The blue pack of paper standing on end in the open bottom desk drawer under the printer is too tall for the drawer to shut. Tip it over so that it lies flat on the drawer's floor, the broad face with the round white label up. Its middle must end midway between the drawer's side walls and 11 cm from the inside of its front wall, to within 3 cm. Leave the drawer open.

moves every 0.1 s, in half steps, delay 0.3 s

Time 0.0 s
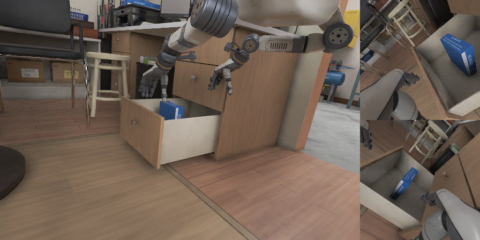C517 R548534477500600499442501581096t515488623i521606624m504606625r487607622l472604602e626477434 L483546457500600499558499418096t515512623i521394624m504394625r487393622l472396602e516480374

hold
L497498499
L487494500503502505500
L467488501504502513500e485494492
L446478500507504523500e474490488
L430466503511508530500e465486484
L418452505513514536500e458482478
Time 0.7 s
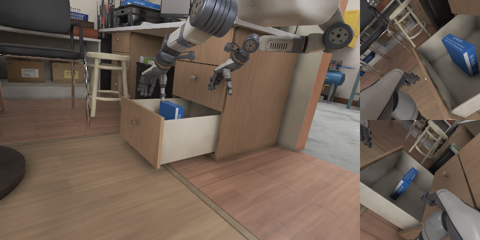C517 R548534477500600499442501581096t515488623i521606624m504606625r487607622l472604602e626477434 L479544457496600501557503418096t515512623i521394624m504394625r487393622l472396602e515480373

L413438509516520541500e450476475
L416424515518526547500e443468475
L425414519518534547500e438460475
L442408522516544546500e437452475
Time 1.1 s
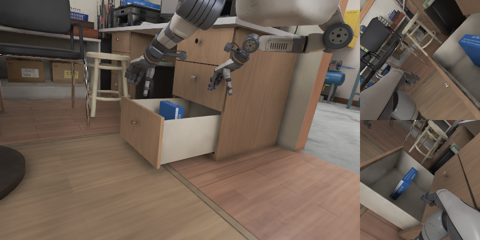C517 R548534477500600499442501581096t515488623i521606624m504606625r487607622l472604602e626477434 L461534458470594513544526414096t515512623i521394624m504394625r487393622l472396602e505476369

L460408522511552546500e435446476
L481414520503558543500e435440481
L498426514496564538500e437434484
L512440505488566535500
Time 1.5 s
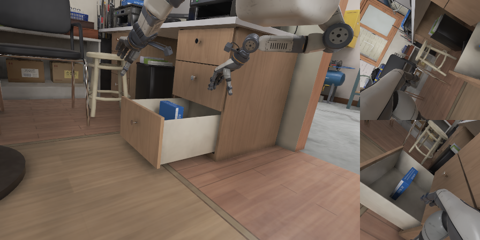C517 R548534477500600499442501581096t515488623i521606624m504606625r487607622l472604602e626476434 L448516464449579535509545411096t515512623i521394624m504394625r487393622l472396602e494468365

L522464491477566529500
L523476478470562526500e451426500
L515488463464556522500e461430502
L508498454459550520500e465432506
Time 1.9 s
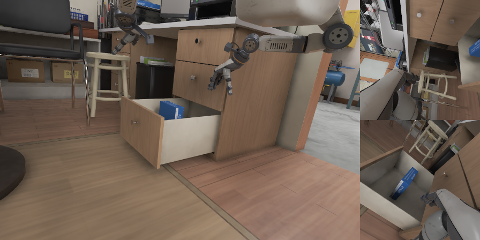C517 R548534477500600499442501581096t515488623i521606624m504606625r487607622l472604602e626477434 L448500467451567556454535418096t515512623i521394624m504394625r487393622l472396602e480453362

L501500448458542518500e470434508
L493500445459532516500e476440510
L491498449462526514500e482450509
L488496457470518511500e489460505
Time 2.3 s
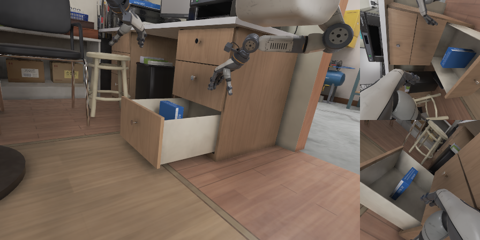C517 R548534477500600499442501581096t515488623i521606624m504606625r487607622l472604602e626477434 L451498456463577552418500442096t515512623i521394624m504394625r487393622l472396602e469434362

L488496466476512510500
L491498478483508506500
L497500488
hold
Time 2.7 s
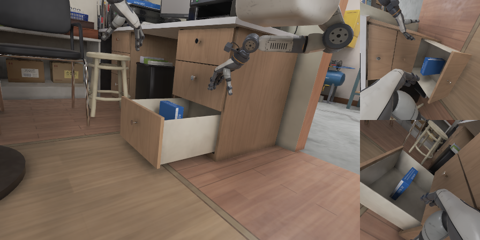C517 R548534477500600499442501581096t515488623i521606624m504606625r487607622l472604602e626477434 L449498447462584540412481456096t515512623i521394624m504394625r487393622l472396602e467426364

L500500500
hold
Lt500499500i500501500m500501500r500501500l500501500
R503502496497500499500 L510500506499508503500t500496501i500502501r500504500l500503502
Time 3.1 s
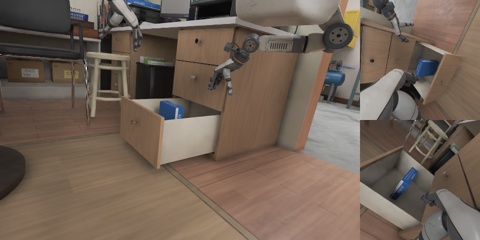C517 R548534477500600499442501581096t515488623i521606624m504606625r487607622l472604602e626476434 L448498445462585537411477460096t515512623i521394624m504394625r487393622l472396602e466423364

R506504490494500496500e505502511 L521500516497518508500t500483504i500510503m500507501
R514508482489500492500e506502513 L535498525497532513500t500498501i500502501m500503500
R519512475486500489500e504502507 L545498533496544515500m500502500
R522516472482500486500 L550500538494548519500
R522516472482500486500 L548500539494550519500
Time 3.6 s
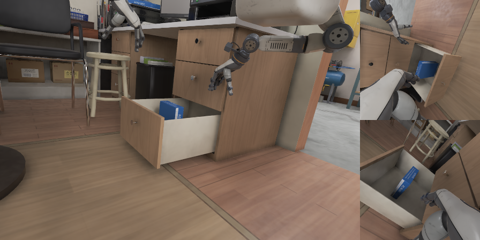C517 R549535476502600496442504581096t515488623i521606624m504606625r487607622l472604602e627477436 L451498447462584539409473469089t515503626i521400626m504398626r488397622l472398604e467431365

R517514476486500489500 L544498539494552519500
R514510480488500490500 L541498538494552519500
R509506487492500493500 L541498538495550518500
L539498539495550518500
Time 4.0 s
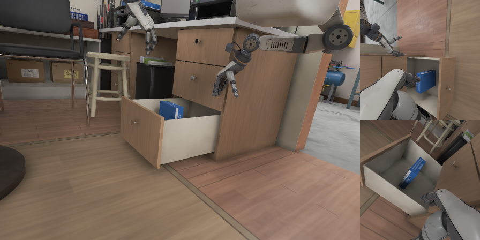C517 R554538469511598484443519580096t515488623i521606624m504606625r487607622l472604602e627477436 L462498455468581549408460505095t515508624i521398625m504398626r488397622l472399604e466444374

L535500541494550519500
L533500540494550519500
L531498540494550519500
L527496542495550516500
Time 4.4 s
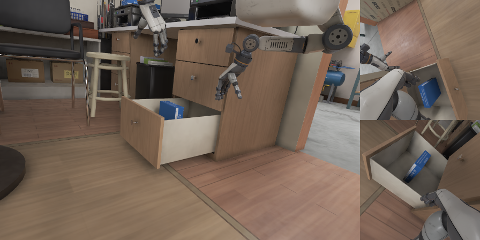C517 R556539467515597480444525579096t515488623i521606624m504606625r487607622l472604602e626477435 L471497464477579557424449541095t515508624i521398625m504398626r488397622l472399604e466452387

L526496543495550516500
L525496546494550519500
L524496548494550519500
L523496551495550518500e503486570
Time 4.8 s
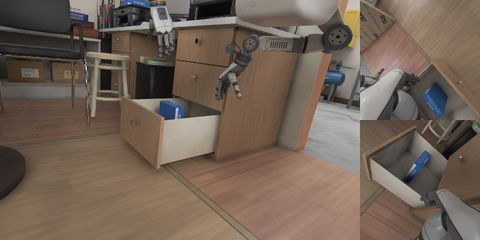C517 R556539467515597480444525579096t515488623i521606624m504606625r487607622l472604602e626477435 L478497473490579560453443567095t515508624i521398625m504398626r488397622l472399604e466455402

L521494552495550518500e498468568
L520494555494550519500e499462570
L518494556494550519500
L520492559495550518500
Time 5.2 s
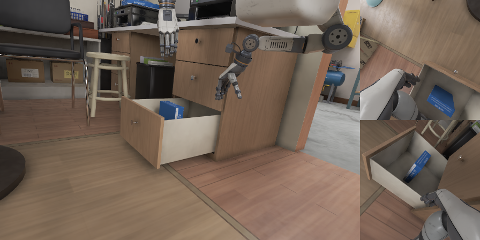C517 R556539467515597480444525579096t515488623i521606624m504606625r487607622l472604602e626477435 L484496483500581559486442580095t515508624i521398625m504398626r488397622l472399604e467454414

L519490562495550518500e516460568
L519490566494552519500
L519490566494550519500
L523490569495550518500
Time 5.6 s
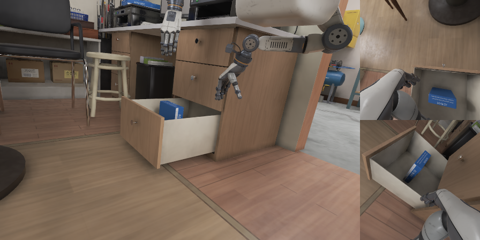C517 R556539467515597480444525579096t515488623i521606624m504606625r487607622l472604602e626477435 L489494496511585552530447579095t515508624i521398625m504398626r488397622l472399604e470444433

L520490564497544517500
L515492548497534513500
L509496531499522507500
L504498513
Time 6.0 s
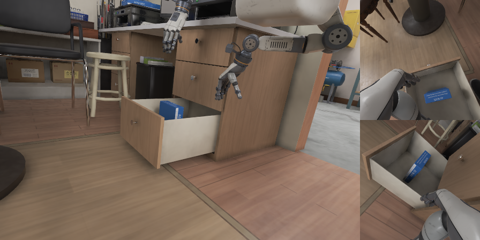C517 R556539467515597480444525579096t515488623i521606624m504606625r487607622l472604602e626477435 L493493509517588544562456565095t515508624i521398625m504398626r488397622l472399604e476439444

hold
hold
hold
R500504500 L500504500
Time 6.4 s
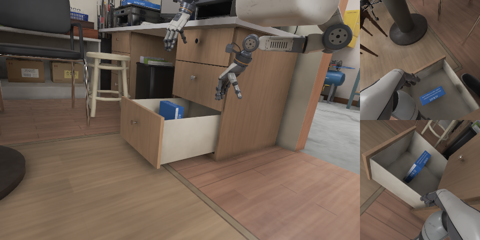C517 R556539467515597480444525579096t515488623i521606624m504606625r487607622l472604602e626477435 L496492516519590539575461554095t515508624i521398625m504398626r488397622l472399604e480436450

R500510500e503510501 L500510500e501510502
R500520500e503522501 L500520500e501522502
R500530500e502532499 L500528500e501532502
R500538500e502536499 L500536500e501538502
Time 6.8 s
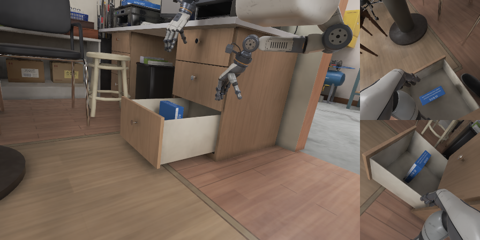C517 R556539467515597480444525579096t515488623i521606624m504606625r487607622l472604602e626477435 L496492516519590540575461554095t515508624i521398625m504398626r488397622l472399604e480437450

R500546500e500540500 L500546500e503542501
R500550500e500540500 L500550500e503544501
R500546500e500540500 L500548500e503542501
R500538500e502538499 L500540500e501538502
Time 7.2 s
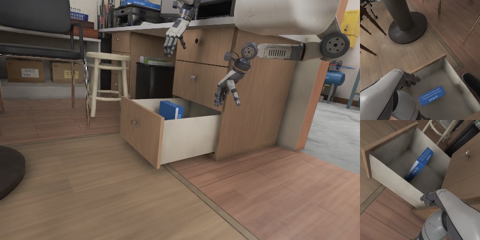C517 R556547467515597480444525579096t515488623i521606624m504606625r487607622l472604602e626483436 L496499516519590540575461554095t515508624i521398625m504398626r488397622l472399604e480443450

R500538500e502540499 L500538500e501538502
R500540500e502540499 L500540500e500540500
R500538500e500540500 L500538500e500540500
R500540500e500540500 L500540500e500540500
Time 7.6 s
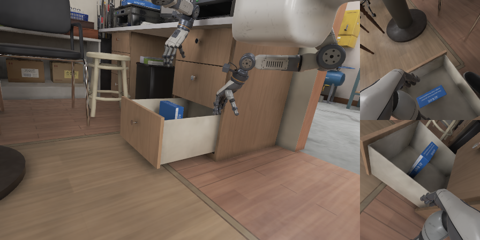C517 R556558467515597480444525579096t515488623i521606624m504606625r487607622l472604602e626494436 L496511516519590540575461554095t515508624i521398625m504398626r488397622l472399604e480455450

R500538500e500540500 L500538500e501538502
R500538500e502540499 L500538500e501538502
R500540500e502540499 L500540500e500540500
R500544500e500540500 L500542500e500542500
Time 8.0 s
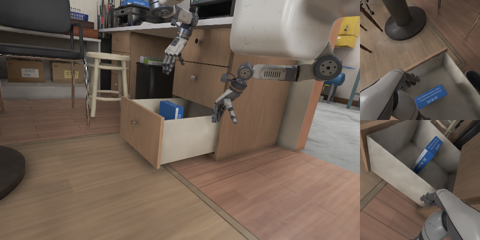C517 R556567467515597480444525579096t515488623i521606624m504606625r487607622l472604602e626503436 L496520516519590540575461554095t515508624i521398625m504398626r488397622l472399604e480464450

R500538500e500538500 L500538500e500540500
R500534500e502538499 L500536500e500538500
R500538500e502540499 L500538500e501538502
R500542500e500540500 L500542500e501540502
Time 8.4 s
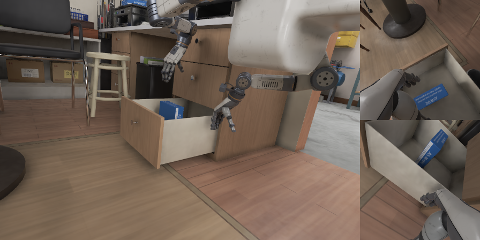C517 R556576467515597480444525579096t515488623i521606624m504606625r487607622l472604602e626512436 L496528517519590540575461554095t515508624i521398625m504398626r488397622l472399604e480472450

R500542500e500540500 L500540500e500540500
R500540500e500540500 L500540500e500540500
R500538500e502540499 L500538500e500540500
R500538500e500540500 L500540500e500540500
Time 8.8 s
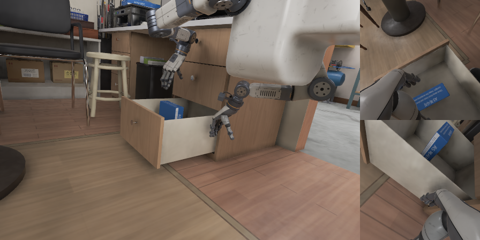C517 R556583467515597480444525579096t515488623i521606624m504606625r487607622l472604602e626518436 L496536516519590540575461554095t515508624i521398625m504398626r488397622l472399604e480479450

R500538500e500540500 L500540500e500540500
R500534500e502540499 L500534500e500538500
R500526500e502538499 L500526500e498532501
R500516500e502524499 L500514500e498520501
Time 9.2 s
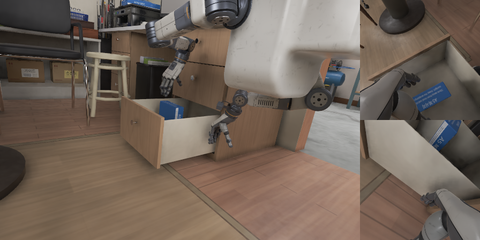C517 R556593467515597480444525579096t515488623i521606624m504606625r487607622l472604602e626529436 L496546516519590540575461554095t515508624i521398625m504398626r488397622l472399604e480490450

hold
hold
hold
hold
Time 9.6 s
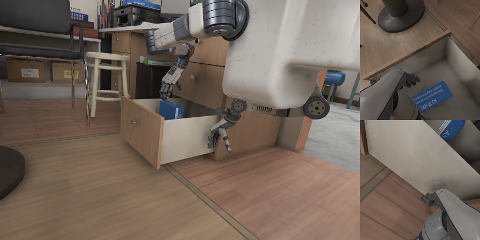C517 R556597467515597480444525579096t515488623i521606624m504606625r487607622l472604602e627535436 L496549517519590540575461554095t515508624i521398625m504398626r488397622l472399604e480495450

hold
L507520501497500504500t500495500i500503500m500504500r500505500l500504502
L513538503494500505500
L512548501494500505500t500496500i500504500m500504500r500505500
L507552501496500506500t500496500i500504500m500505500r500505500l500502501
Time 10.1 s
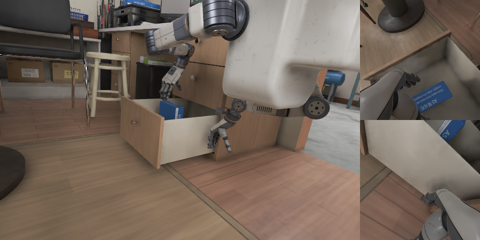C517 R556597467515597480444525579096t515488623i521606624m504606625r487607622l472604602e626535436 L496551517518590539575462554093t515507624i521399626m504399626r488398622l472400604e481495450

L503554501t500495500i500504500r500505500l501502501
L500552500i500504500m500505500r500505500l501503501
L500542500t500496500i500503500m500505500r500505500l500504502
L502532499t500496500i500504500m500505500r500505500
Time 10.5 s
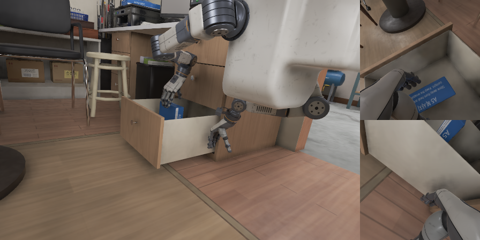C517 R556597467515597480444525579096t515488623i521606624m504606625r487607622l472604602e626535436 L498561517514592536576467555082t515502624i521404626m504404625r488405622l472403606e485498452

L500516500t500496500m500505500r500505500l500508502
Lt500496500i500504500m500505500r500505500l500508501
Lt500496500i500504500m500505500r500505500l500507501
Lt500496500m500505500r500505500l500505500
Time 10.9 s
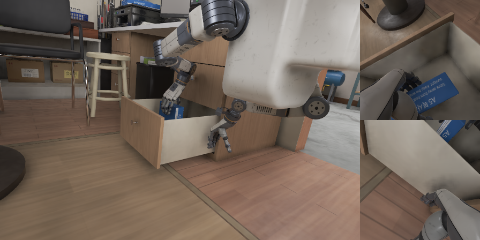C517 R556597467515597480444525579096t515488623i521606624m504606625r487607622l472604602e626535436 L498569517514592536576467555071t515496624i521409626m504410625r488411622l472407608e488502452

Lt500496500i500504500m500505500r500505500l500505500
Lt500496500i500504500m500505500r500505500l500504500
Lt500496500i500504500m500501500r500499500l500505500
Lt500496500i500504500m500499500r500499500l500505500
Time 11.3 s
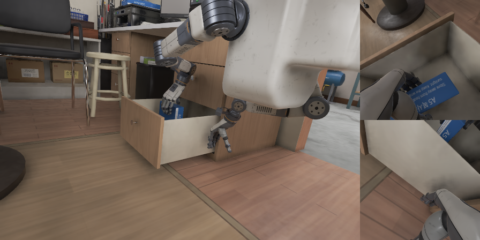C517 R556597467515597480444525579096t515488623i521606624m504606625r487607622l472604602e626535436 L498569517514592536576467555061t515491624i521414626m504417626r488417622l472419609e488502452

Lt500496500i500504500l500505500
Lt500496500i500504500l500499500
Lt500501500i500505500
Lt500494499i500503499m500502499r500501500
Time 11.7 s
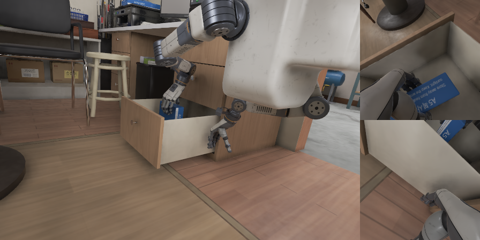C517 R556597467515597480444525579096t515488623i521606624m504606625r487607622l472604602e626535436 L498569517514592536576467555054t515487624i521419626m504417626r488417622l472423609e488502452

Lt501482497i500509499m500506499r500502500l500502500
Lt502470493i500515497m500509498r500504500
L500498500t502470493i500517498r500505500
L500490500t502470492i499519497m500511498l500503500
L500482500501498497500
L496476502505488496500r500505499
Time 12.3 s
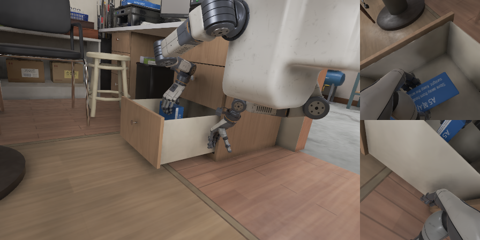C517 R556597467515597480444525579096t515488623i521606624m504606625r487607622l472604602e626535436 L498569517514592536577467555049t515483624i521420625m504418625r488418622l472421609e488502452

L490474503506476495500t502472493r500505499l501503500
L487480502508470494500
L487488500508468494500i500520496r500505500l501503500
L486488498508466494500
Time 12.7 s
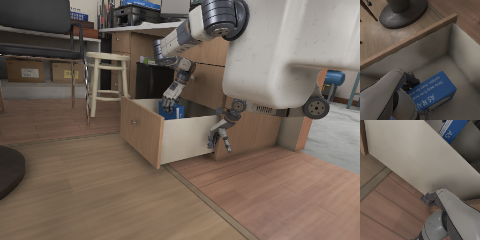C517 R556597467515597479444525579096t515488623i521606624m504606625r487607622l472604602e626535436 L497567517513592538572465559046t516480624i520420625m504419625r487420622l472423609e487502452

L487488497508466494500
L487492497510466493500
L488496499510466493500t501472492r501505499l499501500
L489496501511466495500
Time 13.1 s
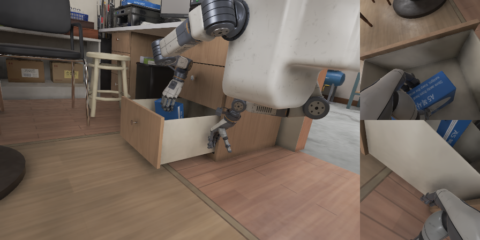C517 R556597467515597479444525579096t515488623i521606624m504606625r487607622l472604602e626535436 L494565517506589546552458575045t516481624i520421625m504420625r487421622l473424609e486502451

L488496499512466497500
L488496499512466497500
L491496500512466497500
L489496501513466498500
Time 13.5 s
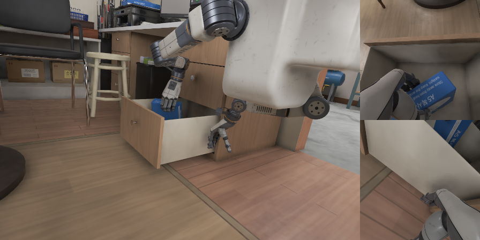C517 R556597467515597479444525579096t515488623i521606624m504606625r487607622l472604602e626535436 L491566517496585552529451582045t516481624i520421625m504420625r488421622l472424609e486503450

L489498501513466498500
L489498501513466498500
L491498500513466500500
L491498500513466503500
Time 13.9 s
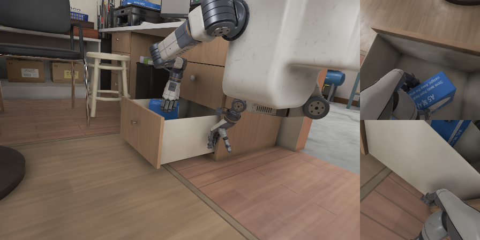C517 R556597467515597479444525579096t515488623i521606624m504606625r487607622l472604602e626535436 L488566517483582555506445583045t516481624i520421625m504420625r488421622l472424609e486505449

L492498502513466503500t500472492i501519497r500504499
L490498503513466503500
L490498503513466503500
L490498503513466503500
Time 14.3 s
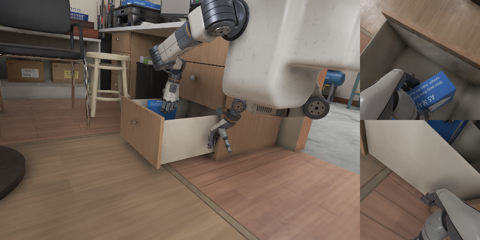C517 R556597467515597479444525579096t515488623i521606624m504606625r487607622l472604602e626535436 L486567517470578555488440579046t516481624i520421625m504420625r488421622l472424609e486506449

L490500503513466505500
L492506502512468505500
L492510502510470506500
L495510503509480505500
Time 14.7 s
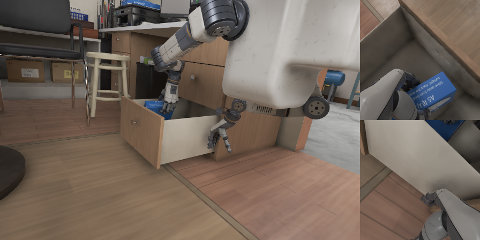C517 R556597467515597479444525579096t515488623i521606624m504606625r487607622l472604602e626535436 L482568517453573550467433567046t515481624i521421625m504420625r487420621l472423609e488507449

L496508502506490504500
L501504502
hold
hold
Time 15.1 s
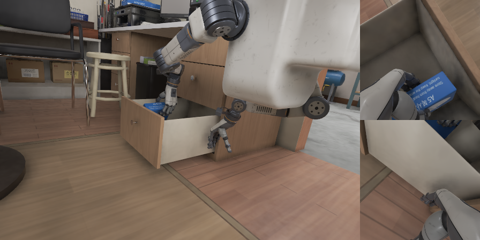C517 R556597467515597479444525579096t515488623i521606624m504606625r487607622l472604602e626535436 L481571518443570544459430558046t514481624i521421625m504420625r487420621l472423609e490508450

hold
Lt498517500i500509500m500508501r500509500l501504500
Lt497517501l502506500
Lt496523499l502506500
Lt497520497i500504500m500504500l500501500
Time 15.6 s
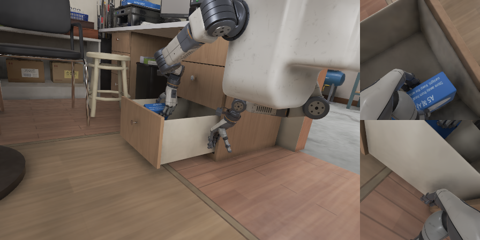C517 R556597467515597479444525579096t515488623i521606624m504606625r487607622l472604602e626535436 L481572518443569544459430558047t513484625i521422625m504421625r487421621l472424609e491509451

L499506498497500499500t497520495i500504500m500504500r500502500l499498500
Lt497518494m500505500l498497500
Lt498515493m500505499r500502500
Lt499510495i500501500
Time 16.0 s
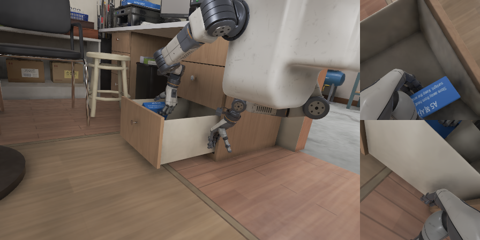C517 R556597467515597480444525579096t515488623i521606624m504606625r487607622l472604602e626535436 L481572518443569544459429558068t509512622i521429626m504428626r487429621l473428609e490509450

Ll500499500
Li500501500m500502500
hold
hold
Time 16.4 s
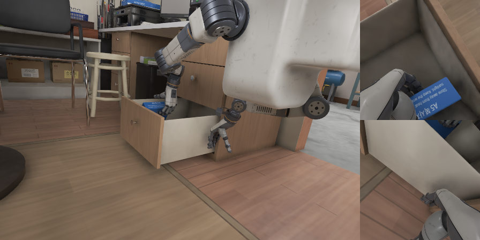C517 R556597467515597480444525579096t515488623i521606624m504606625r487607622l472604602e626535436 L481572518443569544459430558080t507526616i521431626m504431626r487430621l472426609e491509451

L508508489
L519516475e493526477
L528528462502502499500
L529534459
L529540459502502499500
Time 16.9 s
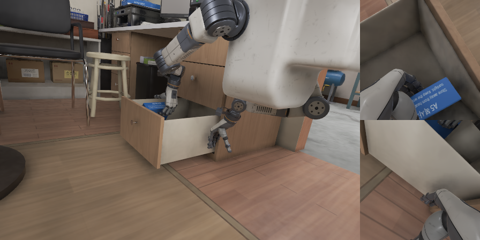C517 R556597467515597480444525579096t515488623i521606624m504606625r487607622l472604602e626535436 L483574515443569544459430558081t507527616i521431626m504431627r487430621l472425609e490511448

L529542459501502497500i500502499
L526546463501502497500
L522550467501502497500
L521554470501502497500
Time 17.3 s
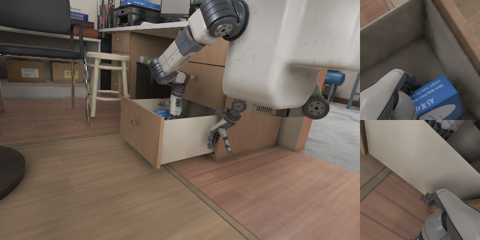C517 R556597467515597479444525579096t515488623i521606624m504606625r487607622l472604602e626535436 L488581507444569546459429558082t507527616i521430626m504430627r487430622l472425609e488517442

L520554472502502499500
L514548480502502499500
L511538486501502497500
L509532491m500502499
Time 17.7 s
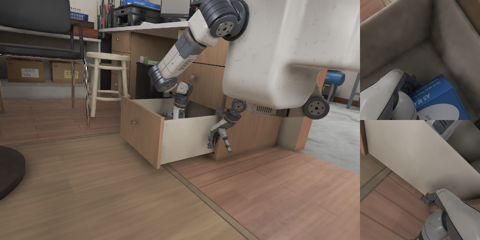C517 R556597467515597479444525579096t515488623i521606624m504606625r487607622l472604602e626535436 L493593500446570547459429558082t507527616i521429626m504430627r487429622l472425609e489522436

L507530492l500501500
L509526491499502498500l501502501
L510522488497502495500m500501500l501503501
L513510485491502491500m500501500
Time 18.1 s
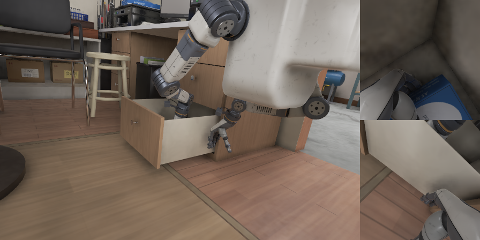C517 R556597467515597480444525579096t515488623i521606624m504606625r487607622l472604602e626535436 L495603496447569548459429557082t507527616i521429626m504431626r487430622l472424609e492526434

L514502482486500489500m500500499l501502499
L512498483483500488500i500504499m500500499l500499499
L509496487483500488500i500502500m500504499l499498499
L507500488485500487500t500501499
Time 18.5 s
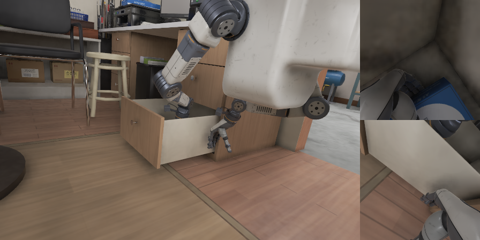C517 R556597467515597479444525579096t515488623i521606624m504606625r487607622l472604602e626535436 L498607494450574546457433561082t507527616i521429626m504431627r487429622l473427610e493527434

L505502493488500490500l499499500
L505502496493500495500
L501500497
Lt500501500
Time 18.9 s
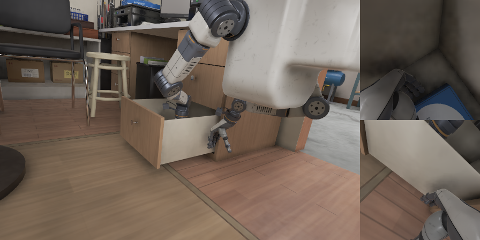C517 R556597467515597480444525579096t515488623i521606624m504606625r487607622l472604602e626535436 L500607490457583537452445568080t507527615i521432625m504432626r487430621l473425609e494527435

hold
L500496500t503487506i500479500m500483500r500480500l500490501
L500478500t507485507i500464499m500464499r500467500l498472494
L498456501t507488506i500467498m500466499r500468500l499475493
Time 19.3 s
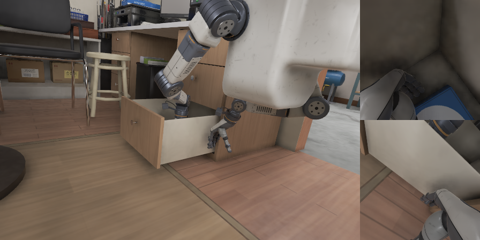C517 R556597467515597480444525579096t515488623i521606624m504606625r487607622l472604602e626535436 L500607490458584535451447569079t508526616i521432625m504433626r487430621l472425609e494526436

L496430502m500479499l500484493
L494410501m500492499r500493499
L492402502501498502500l501498499
L490400503502498504500
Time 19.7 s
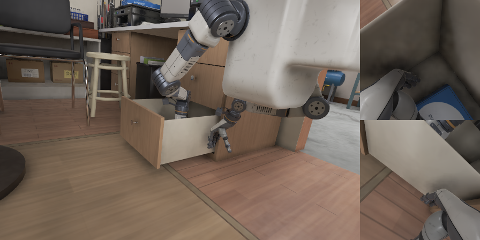C517 R556597467515597480444525579096t515488623i521606624m504606625r487607622l472604602e626535436 L500597490458584535451447569096t515513623i521395624m504396626r487395622l471398603e489524435

L488402503508500507500
L486402503512500510500
L483404502514500511500
L480406505514500511500e460446504
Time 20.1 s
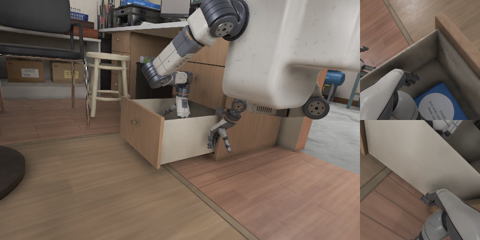C517 R556597467515597480444525579096t515488623i521606624m504606625r487607622l472604602e626535436 L498575491456582538452443567096t515513623i521394624m504394625r487393621l472396602e481518434

L482420504511500508500e462438510
L486440503504500505500e473448509
L492468502e487472506
Le497492504
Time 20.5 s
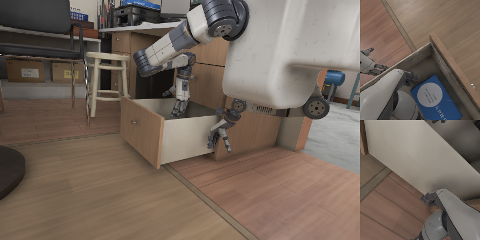C517 R556597467515597480444525579096t515488623i521606624m504606625r487607622l472604602e626535436 L494555492451574546457434561096t515513623i521394624m504394625r487393621l472396602e473508434

hold
hold
hold
hold
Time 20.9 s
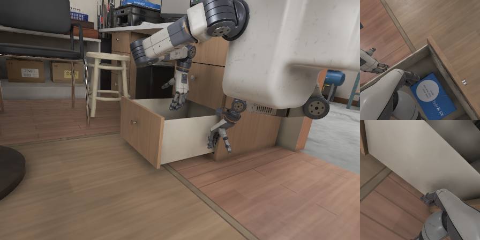C517 R556597467515597480444525579096t515488623i521606624m504606625r487607622l472604602e626535436 L493551492450574546457433561096t515513623i521394624m504394625r487393621l472396602e472504435

hold
hold
hold
hold
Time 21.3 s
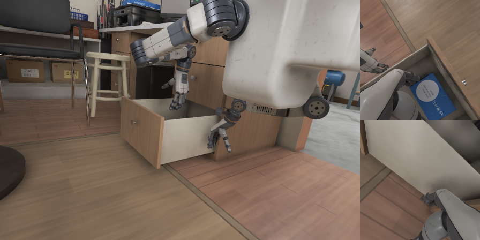C517 R556597467515597480444525579096t515488623i521606624m504606625r487607622l472604602e626535436 L493551492450574546457433561096t515513623i521394624m504394625r487393621l472396602e472505435

hold
hold
hold
hold
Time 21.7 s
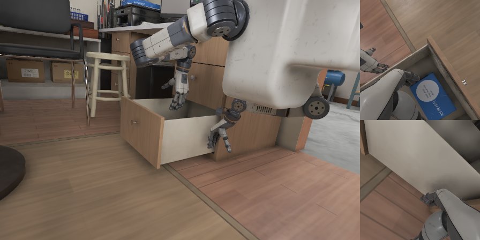C517 R556597467515597480444525579096t515488623i521606624m504606625r487607622l472604602e626535436 L493551492450574546457433561096t515513623i521394624m504394625r487393621l472396602e472505435

done
